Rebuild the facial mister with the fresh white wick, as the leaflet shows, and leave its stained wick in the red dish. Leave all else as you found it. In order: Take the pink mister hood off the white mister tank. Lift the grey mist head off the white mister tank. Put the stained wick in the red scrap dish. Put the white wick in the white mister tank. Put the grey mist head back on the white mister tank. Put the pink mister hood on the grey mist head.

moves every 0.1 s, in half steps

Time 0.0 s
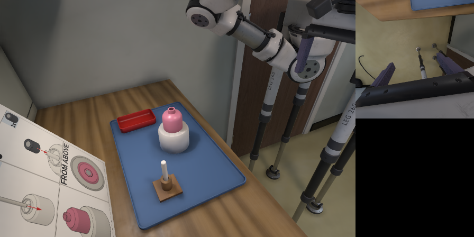C537 R574553344500600501448499586110e519525408

R500500500500500500475
R487504504
R465510510500502500500
R438518517
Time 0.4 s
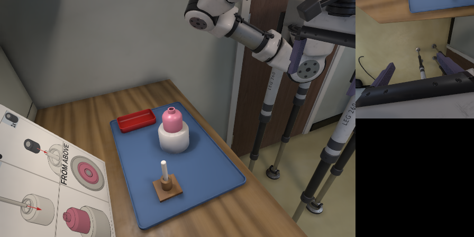C537 R571554345500600501448499586110e518527410

R417524523500504500500e482546558
R403528528500504500500e497532582
R397528529500506502500e512512597
R396530529e516512589
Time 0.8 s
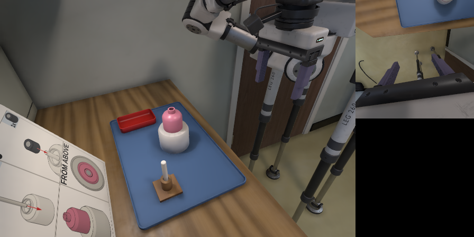C537 R550560351500600500452500587085e516534425

R396530529500504502500e521508580
R396530529500504500500e519514570
R397528529500506502500e515516558
R397528529500506502500e519506551
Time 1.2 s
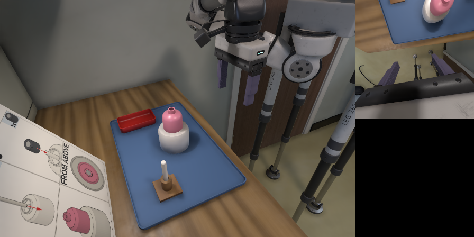C537 R529566356500600501454500589085e520537439

R397530529500504502500e516508542
R398530531500504502500e510514533
R397530529498504502500e513502528
R399528526498506502500e512498520
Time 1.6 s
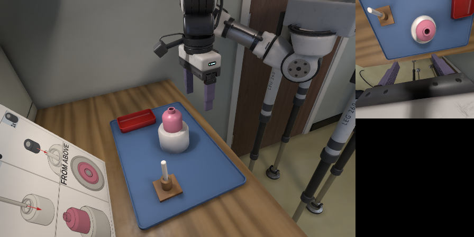C537 R508572362500600500457500590085e522538447

R403526528e504508511
R419524523500504500500
R440518515
R465508508500502502500
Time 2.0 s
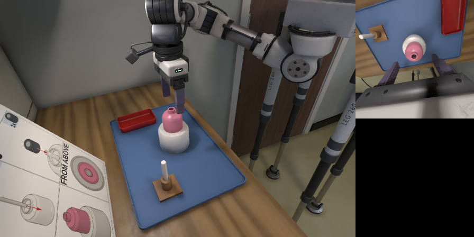C537 R493577366501600500459500591085e522541448

hold
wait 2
R500500498
hold
R500500498
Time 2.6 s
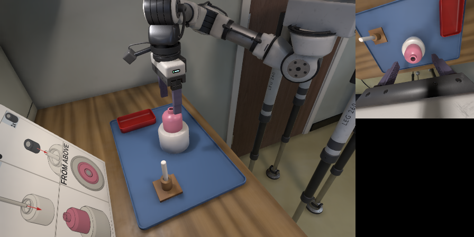C537 R492577366500600500460500591085e522541448

hold
hold
R500504498
R501522496
R503544493
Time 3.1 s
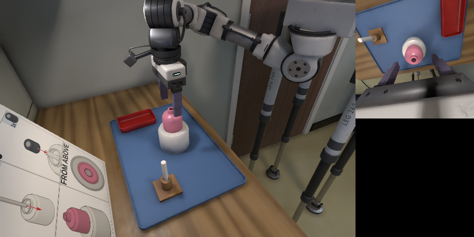C537 R492578366500600500460500591085e522542448

R503562495
R502568498
R500562500
R500548500
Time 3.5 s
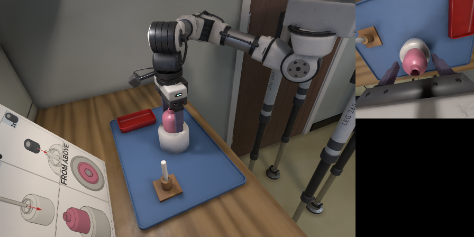C537 R493592365500600500459500591085e521548450

R500528500
hold
hold
R500500500500500500470
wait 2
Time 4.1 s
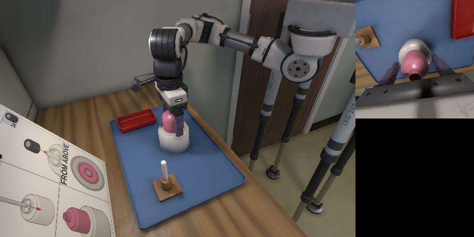C537 R493595365500600500460500591085e520550450

hold
hold
hold
R500496500
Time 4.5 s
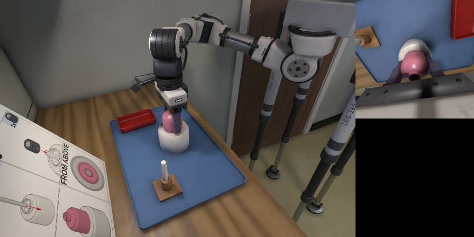C537 R493595365500600500460500591058e520550450

R500474500500500500497
R500452500
R500442500
R500450500
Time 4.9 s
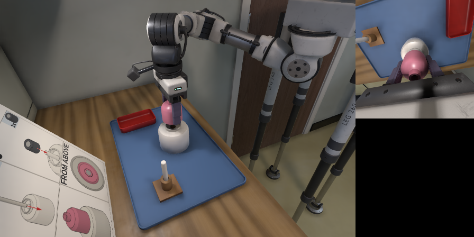C537 R493586365500600500460500591058e521546449

R500470500
hold
R500498500
hold
hold
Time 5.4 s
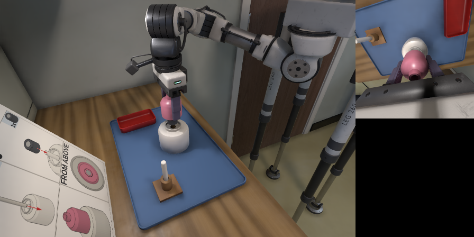C537 R493583365500600500460500591058e521544449

hold
hold
R500502502
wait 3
R512492490
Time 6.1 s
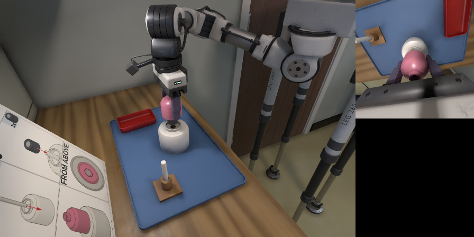C537 R493583365500600500460500591058e521544449

R524488477
R545496457
R561512442
R569522435
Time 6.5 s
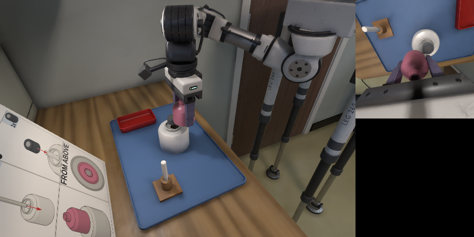C537 R503584356500600500460500591058e519542444

R569528435
R563544442
R552562452e481514465
R533582470e484526479
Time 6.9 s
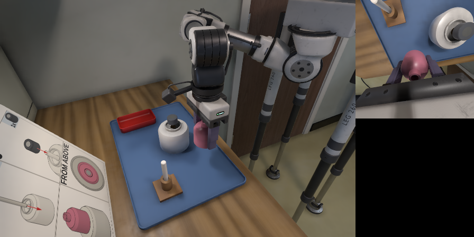C537 R515594345500600500460499591058e516543435

R516590487e488532492
R504582497
R500564500
R500544500
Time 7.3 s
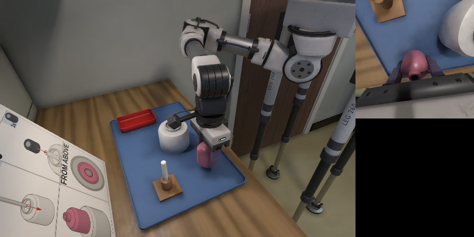C537 R516609344500600500460500591058e513550434

R500530500
R500516500
hold
hold
R500500500500500500528
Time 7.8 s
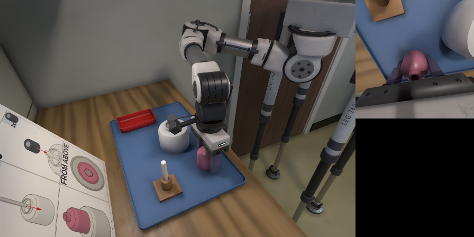C537 R516612344500600500460500592058e513552434

hold
hold
hold
hold
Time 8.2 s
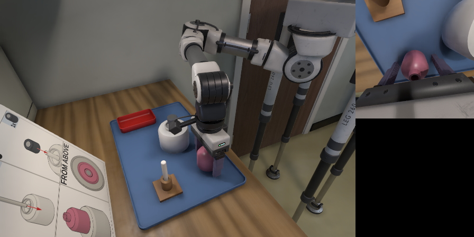C537 R516612344500600500460500592086e513552434

hold
R500488500
R500466500
R500438500
R500414500
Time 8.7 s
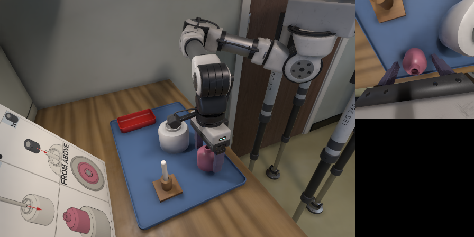C537 R516606344500600500460500591086e514549434

R491402508
R476402523
R457424542500500498470
R438456560
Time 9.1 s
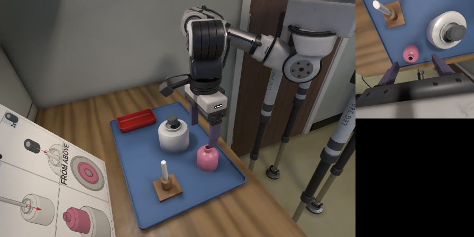C537 R511587349500600500460500591086e517541438

R425482569
R423496571
R434500563502500502500
R452500547
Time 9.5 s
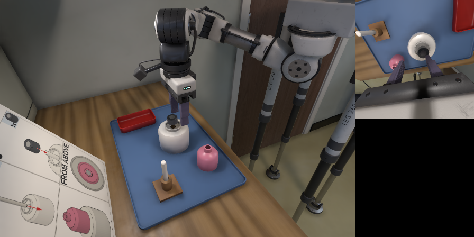C537 R497585362501600500460501591056e520544447

R470500528
hold
R496502503
hold
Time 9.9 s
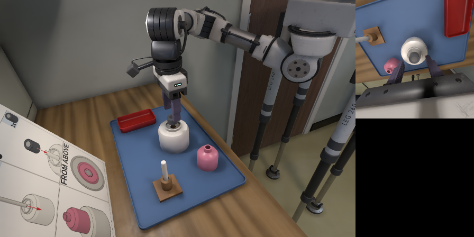C537 R493585366500600500459500591056e521545449

R500500500
R500508500
R500522500
R500532498
R498532498
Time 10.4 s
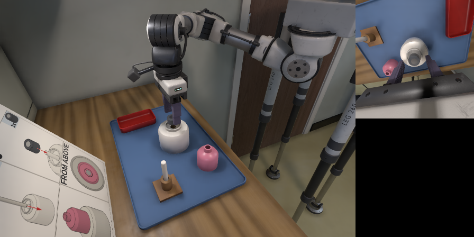C537 R493588366500600500460500591056e521547449

R500522498
R500512500
hold
hold
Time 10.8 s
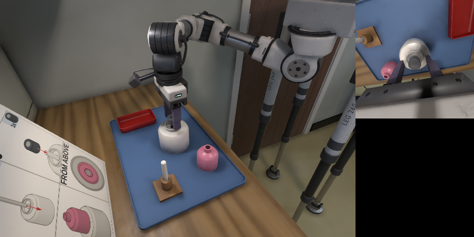C537 R493592365500600500459500591056e521548450

R500498500500500500471
hold
hold
hold
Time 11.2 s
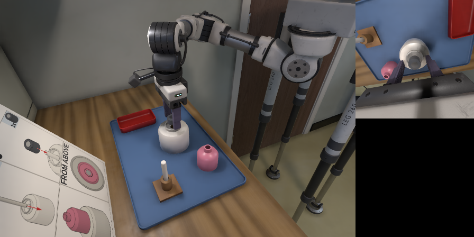C537 R493591365500600500459500591050e521548450

hold
hold
hold
hold
R500494500500500500496
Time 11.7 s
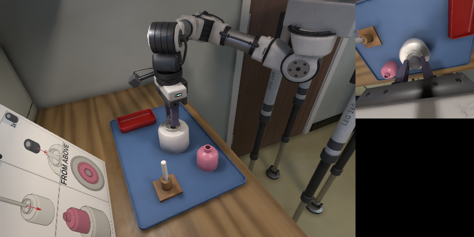C537 R493591365500600500459500591030e521548450

R500482500
R500476500
R500476500
R500482500
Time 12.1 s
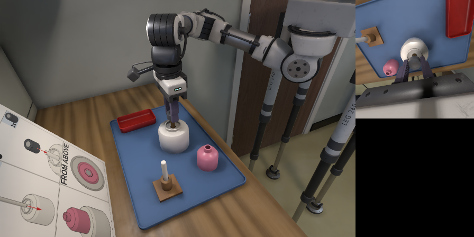C537 R493587365500600500460500591030e521546449

R500490500
hold
hold
R497496517
R492496536
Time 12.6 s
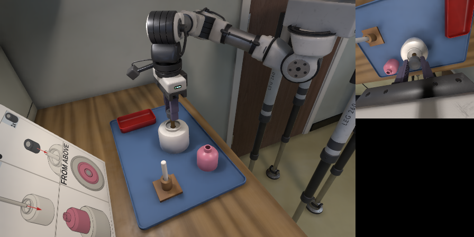C537 R492586366500600500459500591030e521546450

R485508564
R482526580e535516561
R480540591e549498566
R482552589e550500562
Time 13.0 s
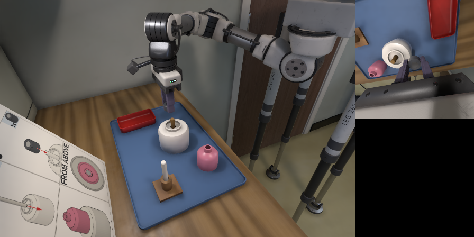C537 R489590381500600500459500591030e528547461

R484570568
R490586545
R493582519
R499570506
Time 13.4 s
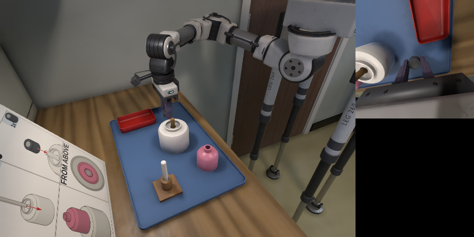C537 R487606391500600500459500591030e533554468

R500550500
R500534500
hold
R500504500
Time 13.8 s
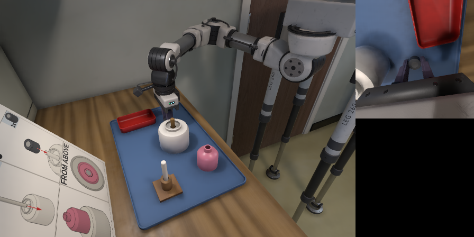C537 R487613391500600500459500591030e533558469

R500502500
hold
R500502500500500500526
hold
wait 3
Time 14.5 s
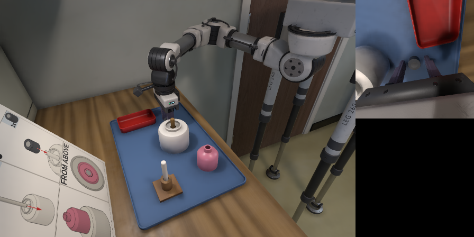C537 R487613392500600500460500591055e533558469

hold
R500498498
R500480500
R500456500
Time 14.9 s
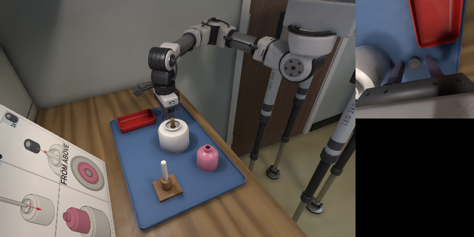C537 R487612391500600500459500591056e533557469

R500430500
R501414496500500500481
R503406485
R506410468
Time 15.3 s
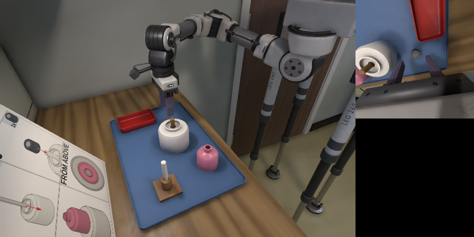C537 R487596391500600500459500591056e533549467

R514434443
R520462419
R520484409
R519494413
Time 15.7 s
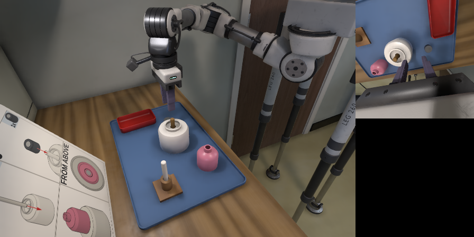C537 R490586376500600500459500591037e527542457

R516500432
R511502451
R506500475
hold
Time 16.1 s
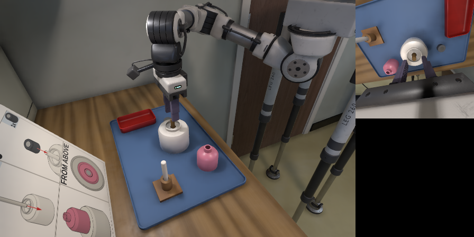C537 R493586365500600501459500591037e523541449

hold
hold
R500518500
R500534500
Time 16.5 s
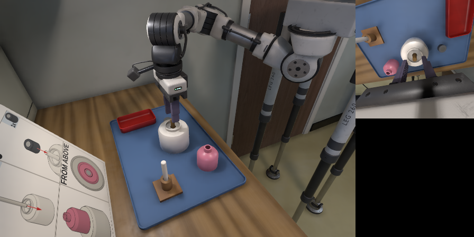C537 R493588365500600500459500591037e522542449

R498540500
R498532500
R500518500
hold
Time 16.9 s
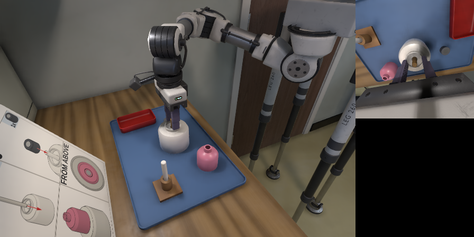C537 R493594365500600500460500591037e522545450

R500502500
R500500500500500500473
hold
R500500500
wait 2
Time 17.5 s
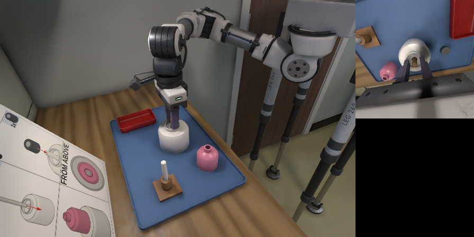C537 R493594365500600500460500591020e522545450

hold
R500496500
R500476500
R500452500e508472497
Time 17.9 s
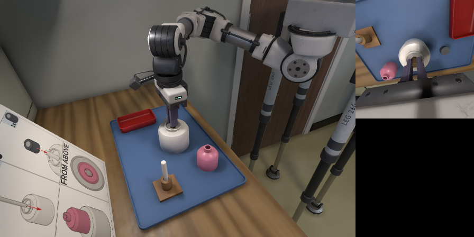C537 R493592365500600500460500591012e522544450

R500430500e511460494
R500422500
R502430500
R502448500
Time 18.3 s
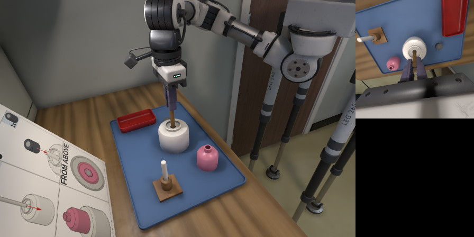C537 R493578365500600500459500591012e524537448

R500472500
hold
R500498500
hold
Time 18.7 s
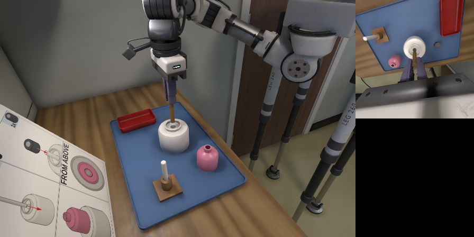C537 R493574365500600500459500591012e524535447

hold
hold
R480502514497500505500
R456502528496500509500
R433502547494500513500
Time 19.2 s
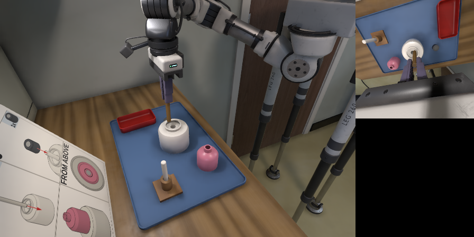C537 R489574368497600499459500591012e525536450

R421502555493500518500
R410502563491500520500
R408502563491498520500
R408506563491498520500
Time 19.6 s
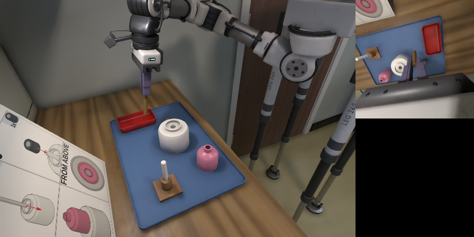C537 R471574380485599493459501591012e528541457

R411512561492500522500
R424534552493500518500
R440554539494500513500
R465560523
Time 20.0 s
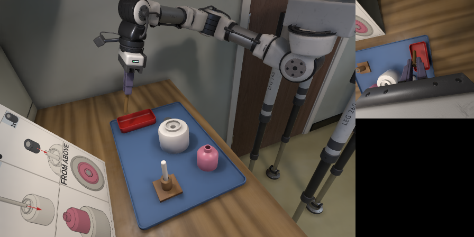C537 R457579390474596488459501591012e529548462

R486548511
R496526503500500502500
R500510500
hold
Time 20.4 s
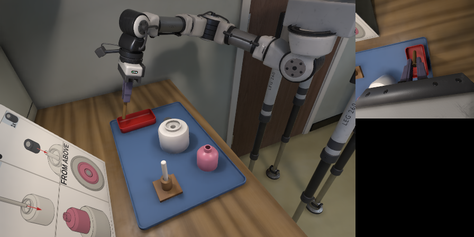C537 R454587392472595487459501591012e530552464

hold
hold
hold
R500514500
R498530500
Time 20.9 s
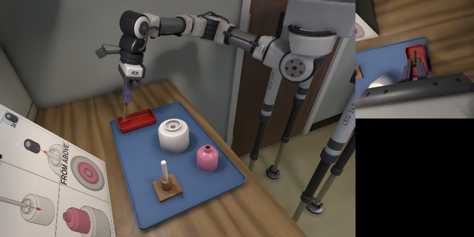C537 R454589392472595487459500591012e530552464

R498540500500502500500
R502538500
R519532507
R535528516
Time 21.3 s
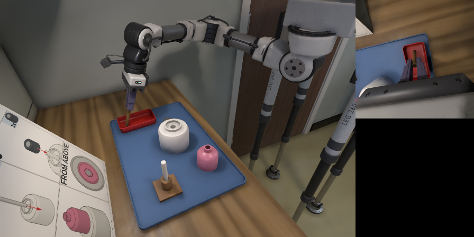C537 R456596392472595487459500591012e530556466

R544532520
R540544519
R533552514
R525556512
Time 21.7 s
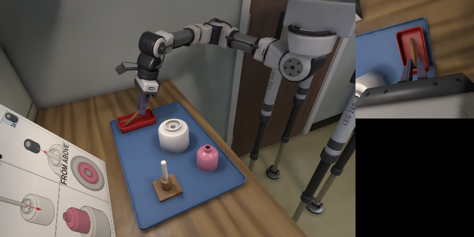C537 R464604396472595487459500591012e536559473

R516554507
R509546504
R504528499
hold
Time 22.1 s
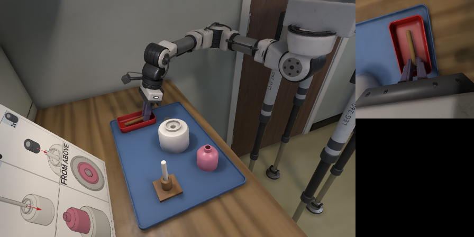C537 R465612397471595487459500591012e538564475

hold
R500502500502500500513
hold
hold
hold
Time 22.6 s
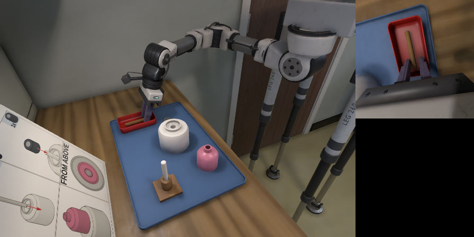C537 R465612397471595488460499591022e538563474

R500500498500500498512
R499480496
R502456489
R509434470500500498500
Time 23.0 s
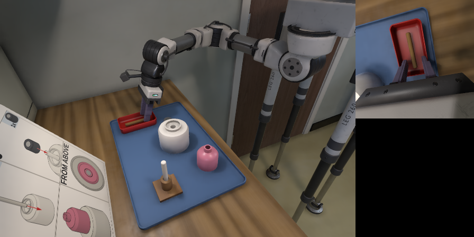C537 R465608396472595488460500591036e537561474

R519430446501500494500
R524444420504500491500
R530462405506500489500
R532474399506500489500
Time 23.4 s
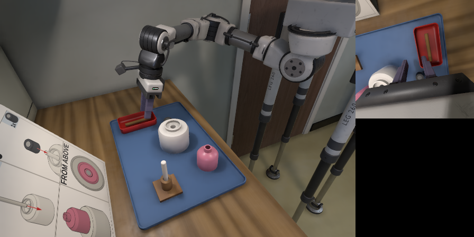C537 R469597384476597490460500591036e529552464

R532476399504500489500
R532478399504500489500
R532478399504500487500
R532478399504500487500
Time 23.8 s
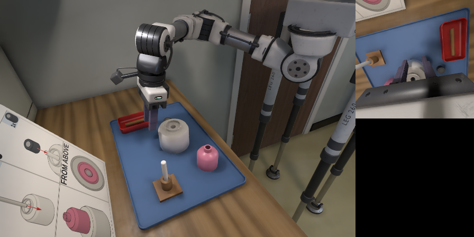C537 R477592361486599494460500591036e520547447

R532478399504500489500
R534478398504500489500
R534478398504500489500
R531478403504500489500
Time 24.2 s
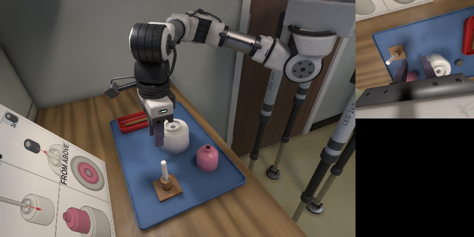C537 R484587340494600497460500592036e513543427

R528482409504500489500
R522496433503500491500
R513508459
R505510483
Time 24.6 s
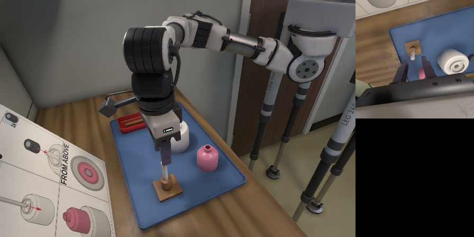C537 R489586326500600500460500591036e511542412

R501504494500500500500
hold
hold
R500516500
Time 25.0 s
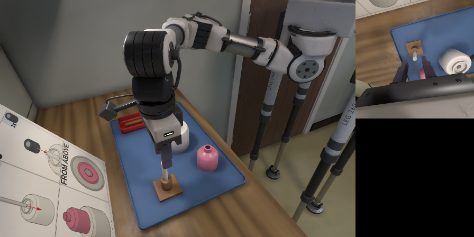C537 R489586325500600500460500591036e511542412

R500532500
R498540502
R498532502
R500518500
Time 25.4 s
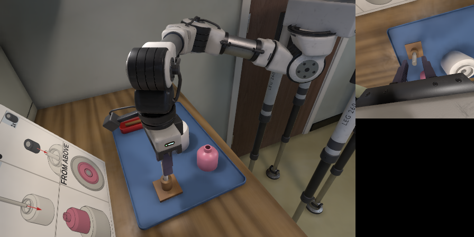C537 R489593326500600500460500591036e510545412

hold
R500502500
R500500500500500500473
hold
hold
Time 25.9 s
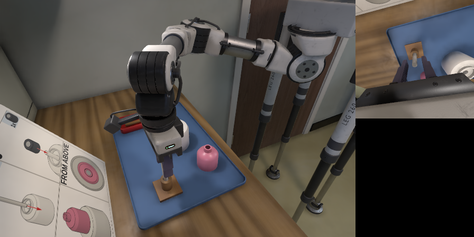C537 R489594325500600500460500592029e510546412

hold
hold
hold
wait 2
R500480500
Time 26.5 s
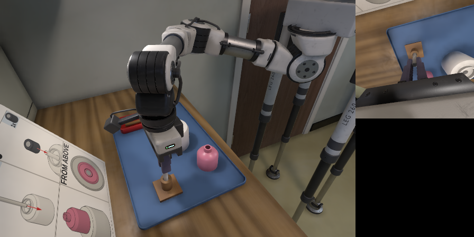C537 R489594325500600500460500591011e510546412

R500458500
R500430502
R501416506
R505416526
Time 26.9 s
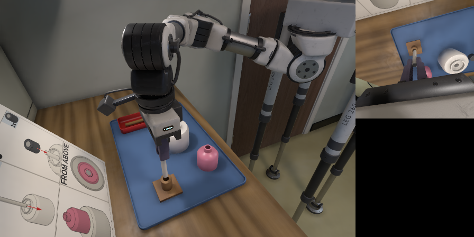C537 R489581326500600500460500592011e512540412

R507428550
R508456578
R509482592
R510498600
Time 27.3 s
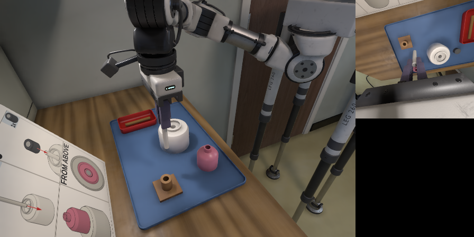C537 R490571340499600500460500591011e515536424

R510500600
R511500596
R510500588502498498500
R508502568
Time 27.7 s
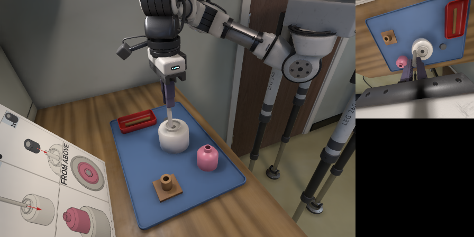C537 R492571359499600500459500591011e520537441

R504500546
R502500524
hold
hold
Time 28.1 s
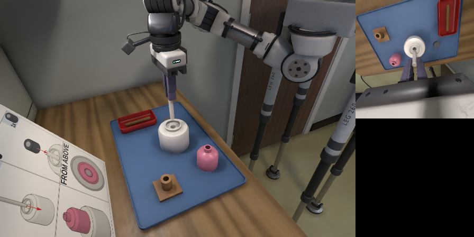C537 R493571366500600500459500591011e522538447

hold
R500518500
R502536502
R500538502
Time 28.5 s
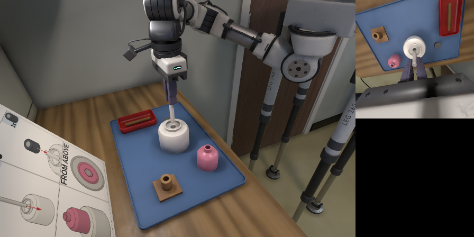C537 R493576366500600500459500591011e522540447

R500530500
R500524500
R500528500
R500538500e499514508
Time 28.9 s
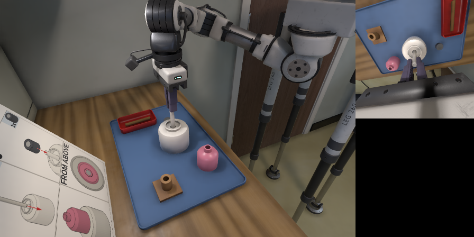C537 R493581366500600500459500591011e521543448

R500550500e499516508
R500552500
R500550500
R500538500
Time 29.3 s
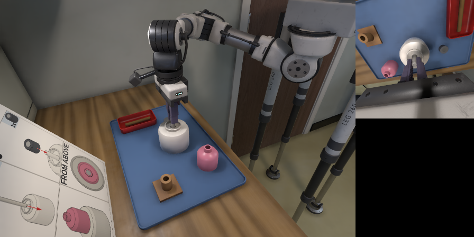C537 R493592366500600500459500591011e521547450

R500526502
R500512500
hold
R500504500
hold
R500500500
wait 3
R500500500500500500525
hold
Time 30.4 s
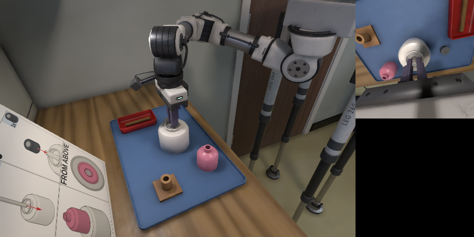C537 R493594366500600500459500591011e521548450

hold
hold
hold
hold
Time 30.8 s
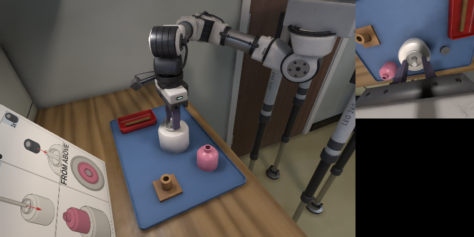C537 R493594366500600500459500591036e521548450

hold
R500484500
R500466500
R496454513
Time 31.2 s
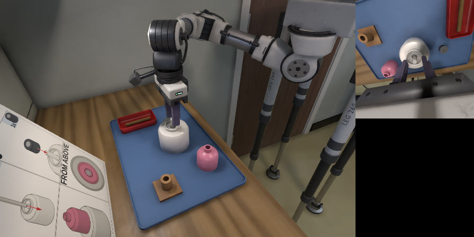C537 R493589366500600500459500591036e521547450

R492456532
R486486557
R481524577
R479548587
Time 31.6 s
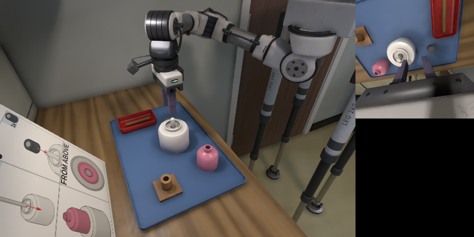C537 R490589378500600500459500591036e525547457

R477554587500502500519
R483560572
R489570551
R494564525
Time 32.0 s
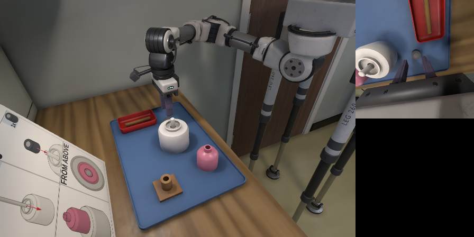C537 R487602391500600500460501592042e532556467

R497550509
R498528500
hold
R500500500
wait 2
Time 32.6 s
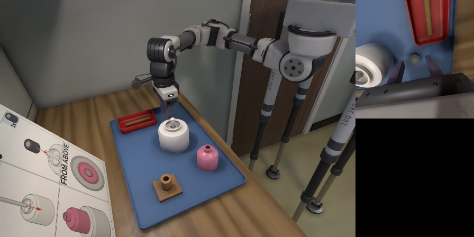C537 R487607392500600500460500592055e532559469

R500500500
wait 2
R500516500
R500530500
R500534500
R500528500502498500500
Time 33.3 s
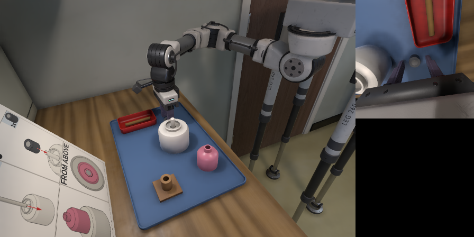C537 R487611392500600500460500592055e532561469

R500516500
R500508500
hold
R500502500500500500471
hold
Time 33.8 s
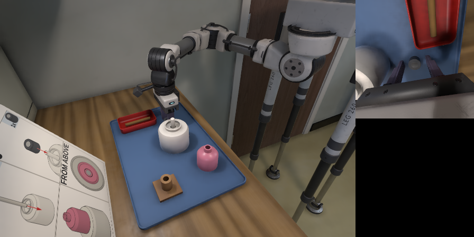C537 R487613392500600500459500591055e532562469

hold
hold
hold
hold
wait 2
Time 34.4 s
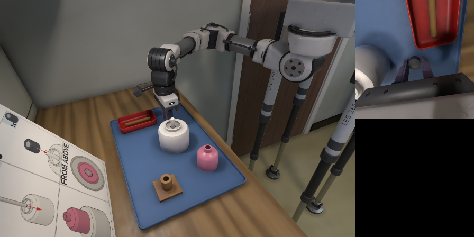C537 R487613391500600500459500591030e532562469

R500482502
R500458500
R502432489
R506418477
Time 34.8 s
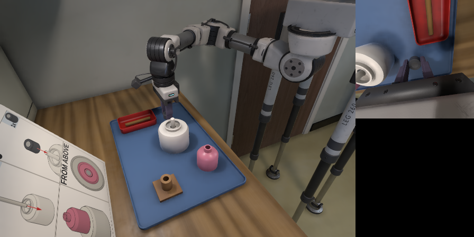C537 R487604390500600500459500591030e532558468

R509416460
R512422443
R516432430
R519440423498500500500
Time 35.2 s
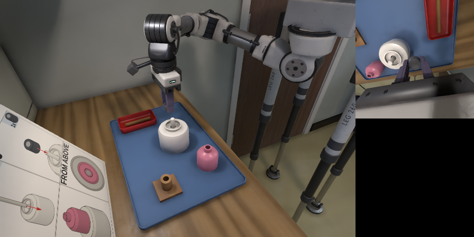C537 R490588379500600501459499591030e527549460

R519446423
R518458430
R513486451
R505512473
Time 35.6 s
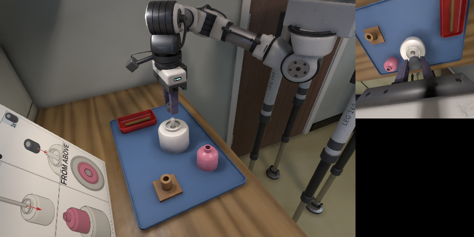C537 R493582366500600500459500591030e522543450

R502518489
hold
hold
hold
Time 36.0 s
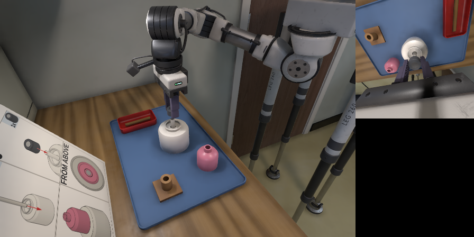C537 R493584366500600500459500591030e521544449

R498514500
R498526500
R500530500
R500524500
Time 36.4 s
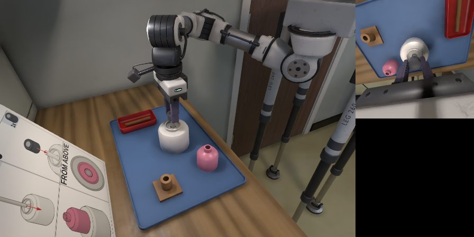C537 R493589366500600500459500591030e521546449

R500520500
R500518500
R500512500
R500506500
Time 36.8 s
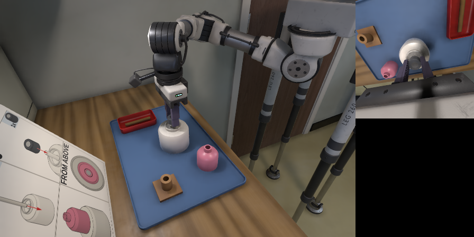C537 R493591366500600500459500591030e521548450

hold
hold
R500502500500500500526
hold
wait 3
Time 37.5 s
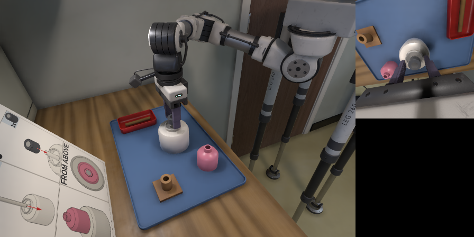C537 R493592366500600500459500591055e521548450

hold
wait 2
R502488498500500500530
R503466495
R519454482
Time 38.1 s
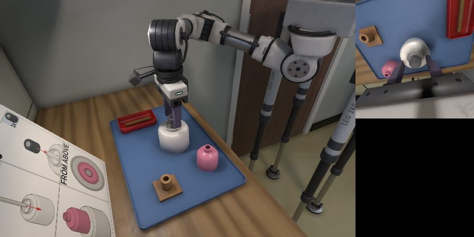C537 R493589365500600500459500591061e521547449

R544460462
R565482442
R571510432e484484456
R573530430e481490453
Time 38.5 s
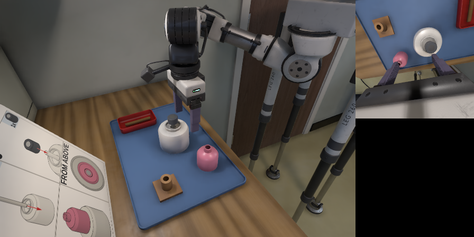C537 R504585355500600500459500591086e519542442

R569540435e481496453
R554542450
R531542472
R512532490
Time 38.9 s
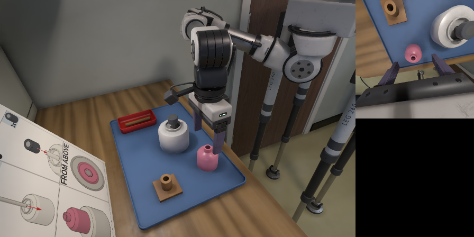C537 R515593345500600501459499591086e515542434

R504516497
hold
R500500500
hold
R500512500
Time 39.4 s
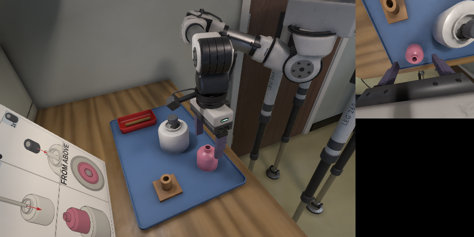C537 R516595345500600500459500591086e515544434

R500532500500502500500
R500552500
R500564500
R500564500
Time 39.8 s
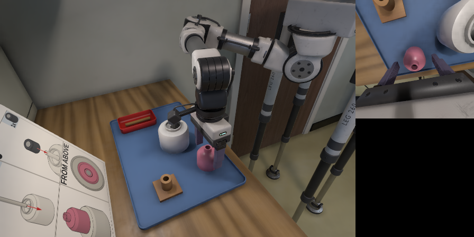C537 R516606345500600500460500592086e514548434

R500552500
R500534500
R500516500
hold
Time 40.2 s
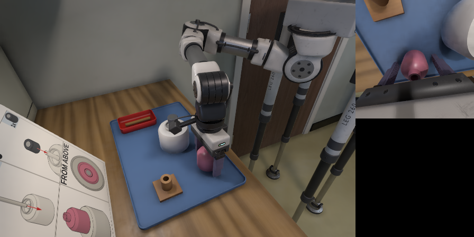C537 R516612344500600500460500592086e513551434

hold
R500500500500500500469
hold
hold
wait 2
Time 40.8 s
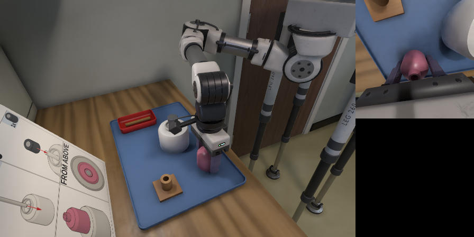C537 R516612344500600500460500592058e513551434

hold
hold
hold
R500500500500500500497
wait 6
R500478500
R500454500
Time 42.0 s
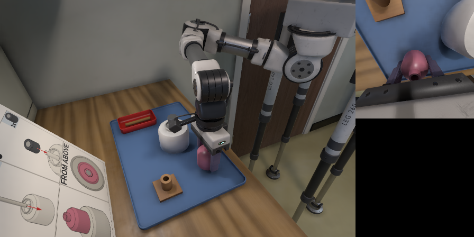C537 R516609344500600500460500592058e513551434

R500426500
R500410500
R498398502
R493398507
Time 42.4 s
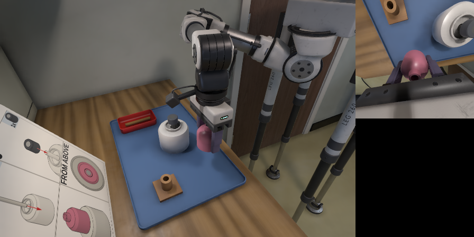C537 R516591345500600500460500592058e515543434

R476410523
R457426540
R437452558
R429472566
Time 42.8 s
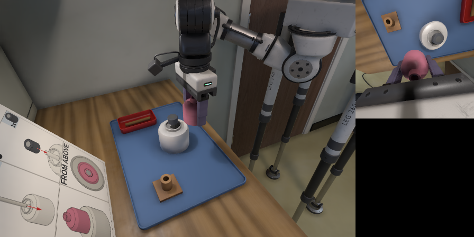C537 R506578354500600500460500592058e519538439

R427486566
R434490561
R451502545
R470512528
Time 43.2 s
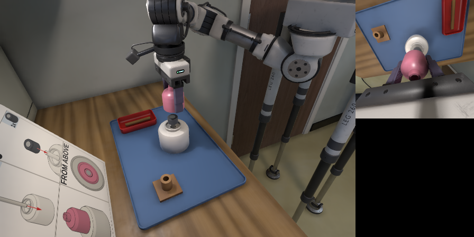C537 R494577364500600500460500591058e521541447

R486514513
R494506503500500500500
R500500500
hold
R502504500
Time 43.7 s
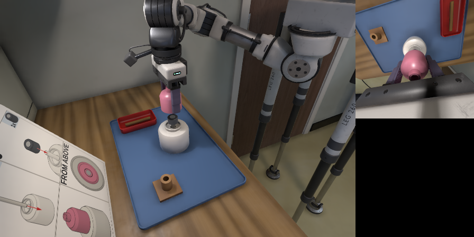C537 R493578365500600500460500591058e521542448

R502522500
R500542500
R498556500
R498560500e497522507
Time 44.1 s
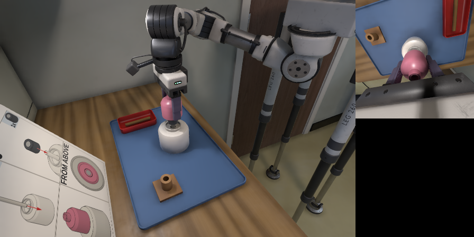C537 R493583365500600500460500591058e521546449

R500550500
R500536500
R500526500
R500520500
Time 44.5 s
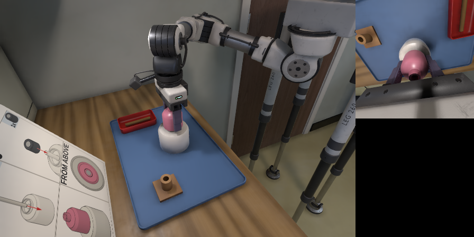C537 R493593365500600500460500591058e520549450

R500512500
hold
hold
R500502500500500500528
hold
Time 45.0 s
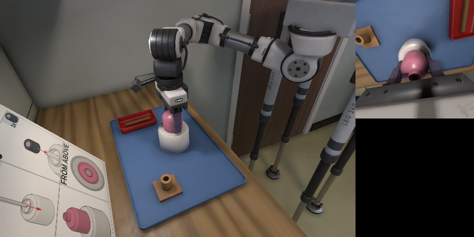C537 R493595365500600500460500591058e520550450

hold
hold
hold
hold
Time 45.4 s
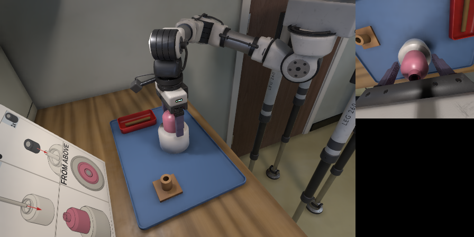C537 R493595365500600500460500591086e520550450

R502488502
R507464503
R520440509
R544428518
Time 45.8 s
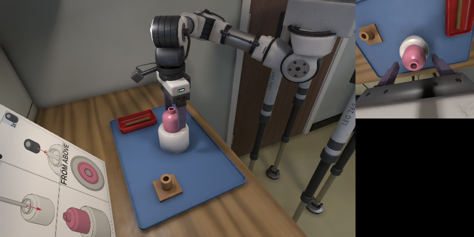C537 R496587367500600500460500592086e521547451

R569434530
R586450539
R595466542
R597474541
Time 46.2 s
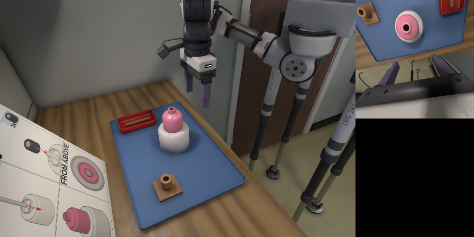C537 R513577374499600500460500591086e529542459

R584480538
R564486529e532490531
R540492517
R518496507
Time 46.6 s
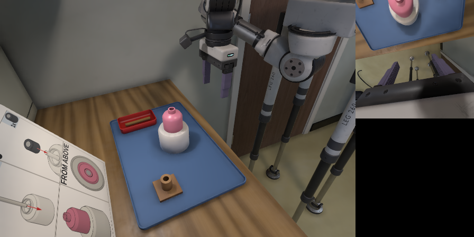C537 R525574380499600500460500592086e535540466

hold
hold
hold
hold
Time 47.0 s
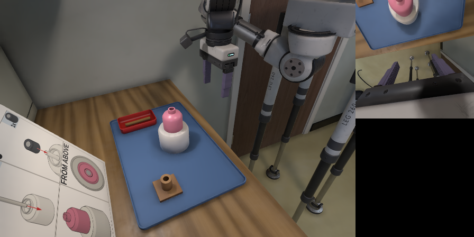C537 R525574380500600500460500592086e535540466

hold
hold
hold
hold
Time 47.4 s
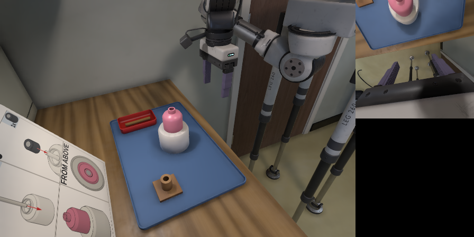C537 R525574380500600500460500592086e535540466

hold
hold
hold
hold
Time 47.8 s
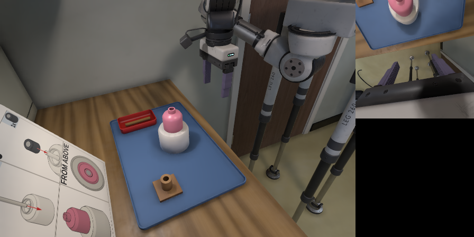C537 R525574380500600500460500592086e535540466

done
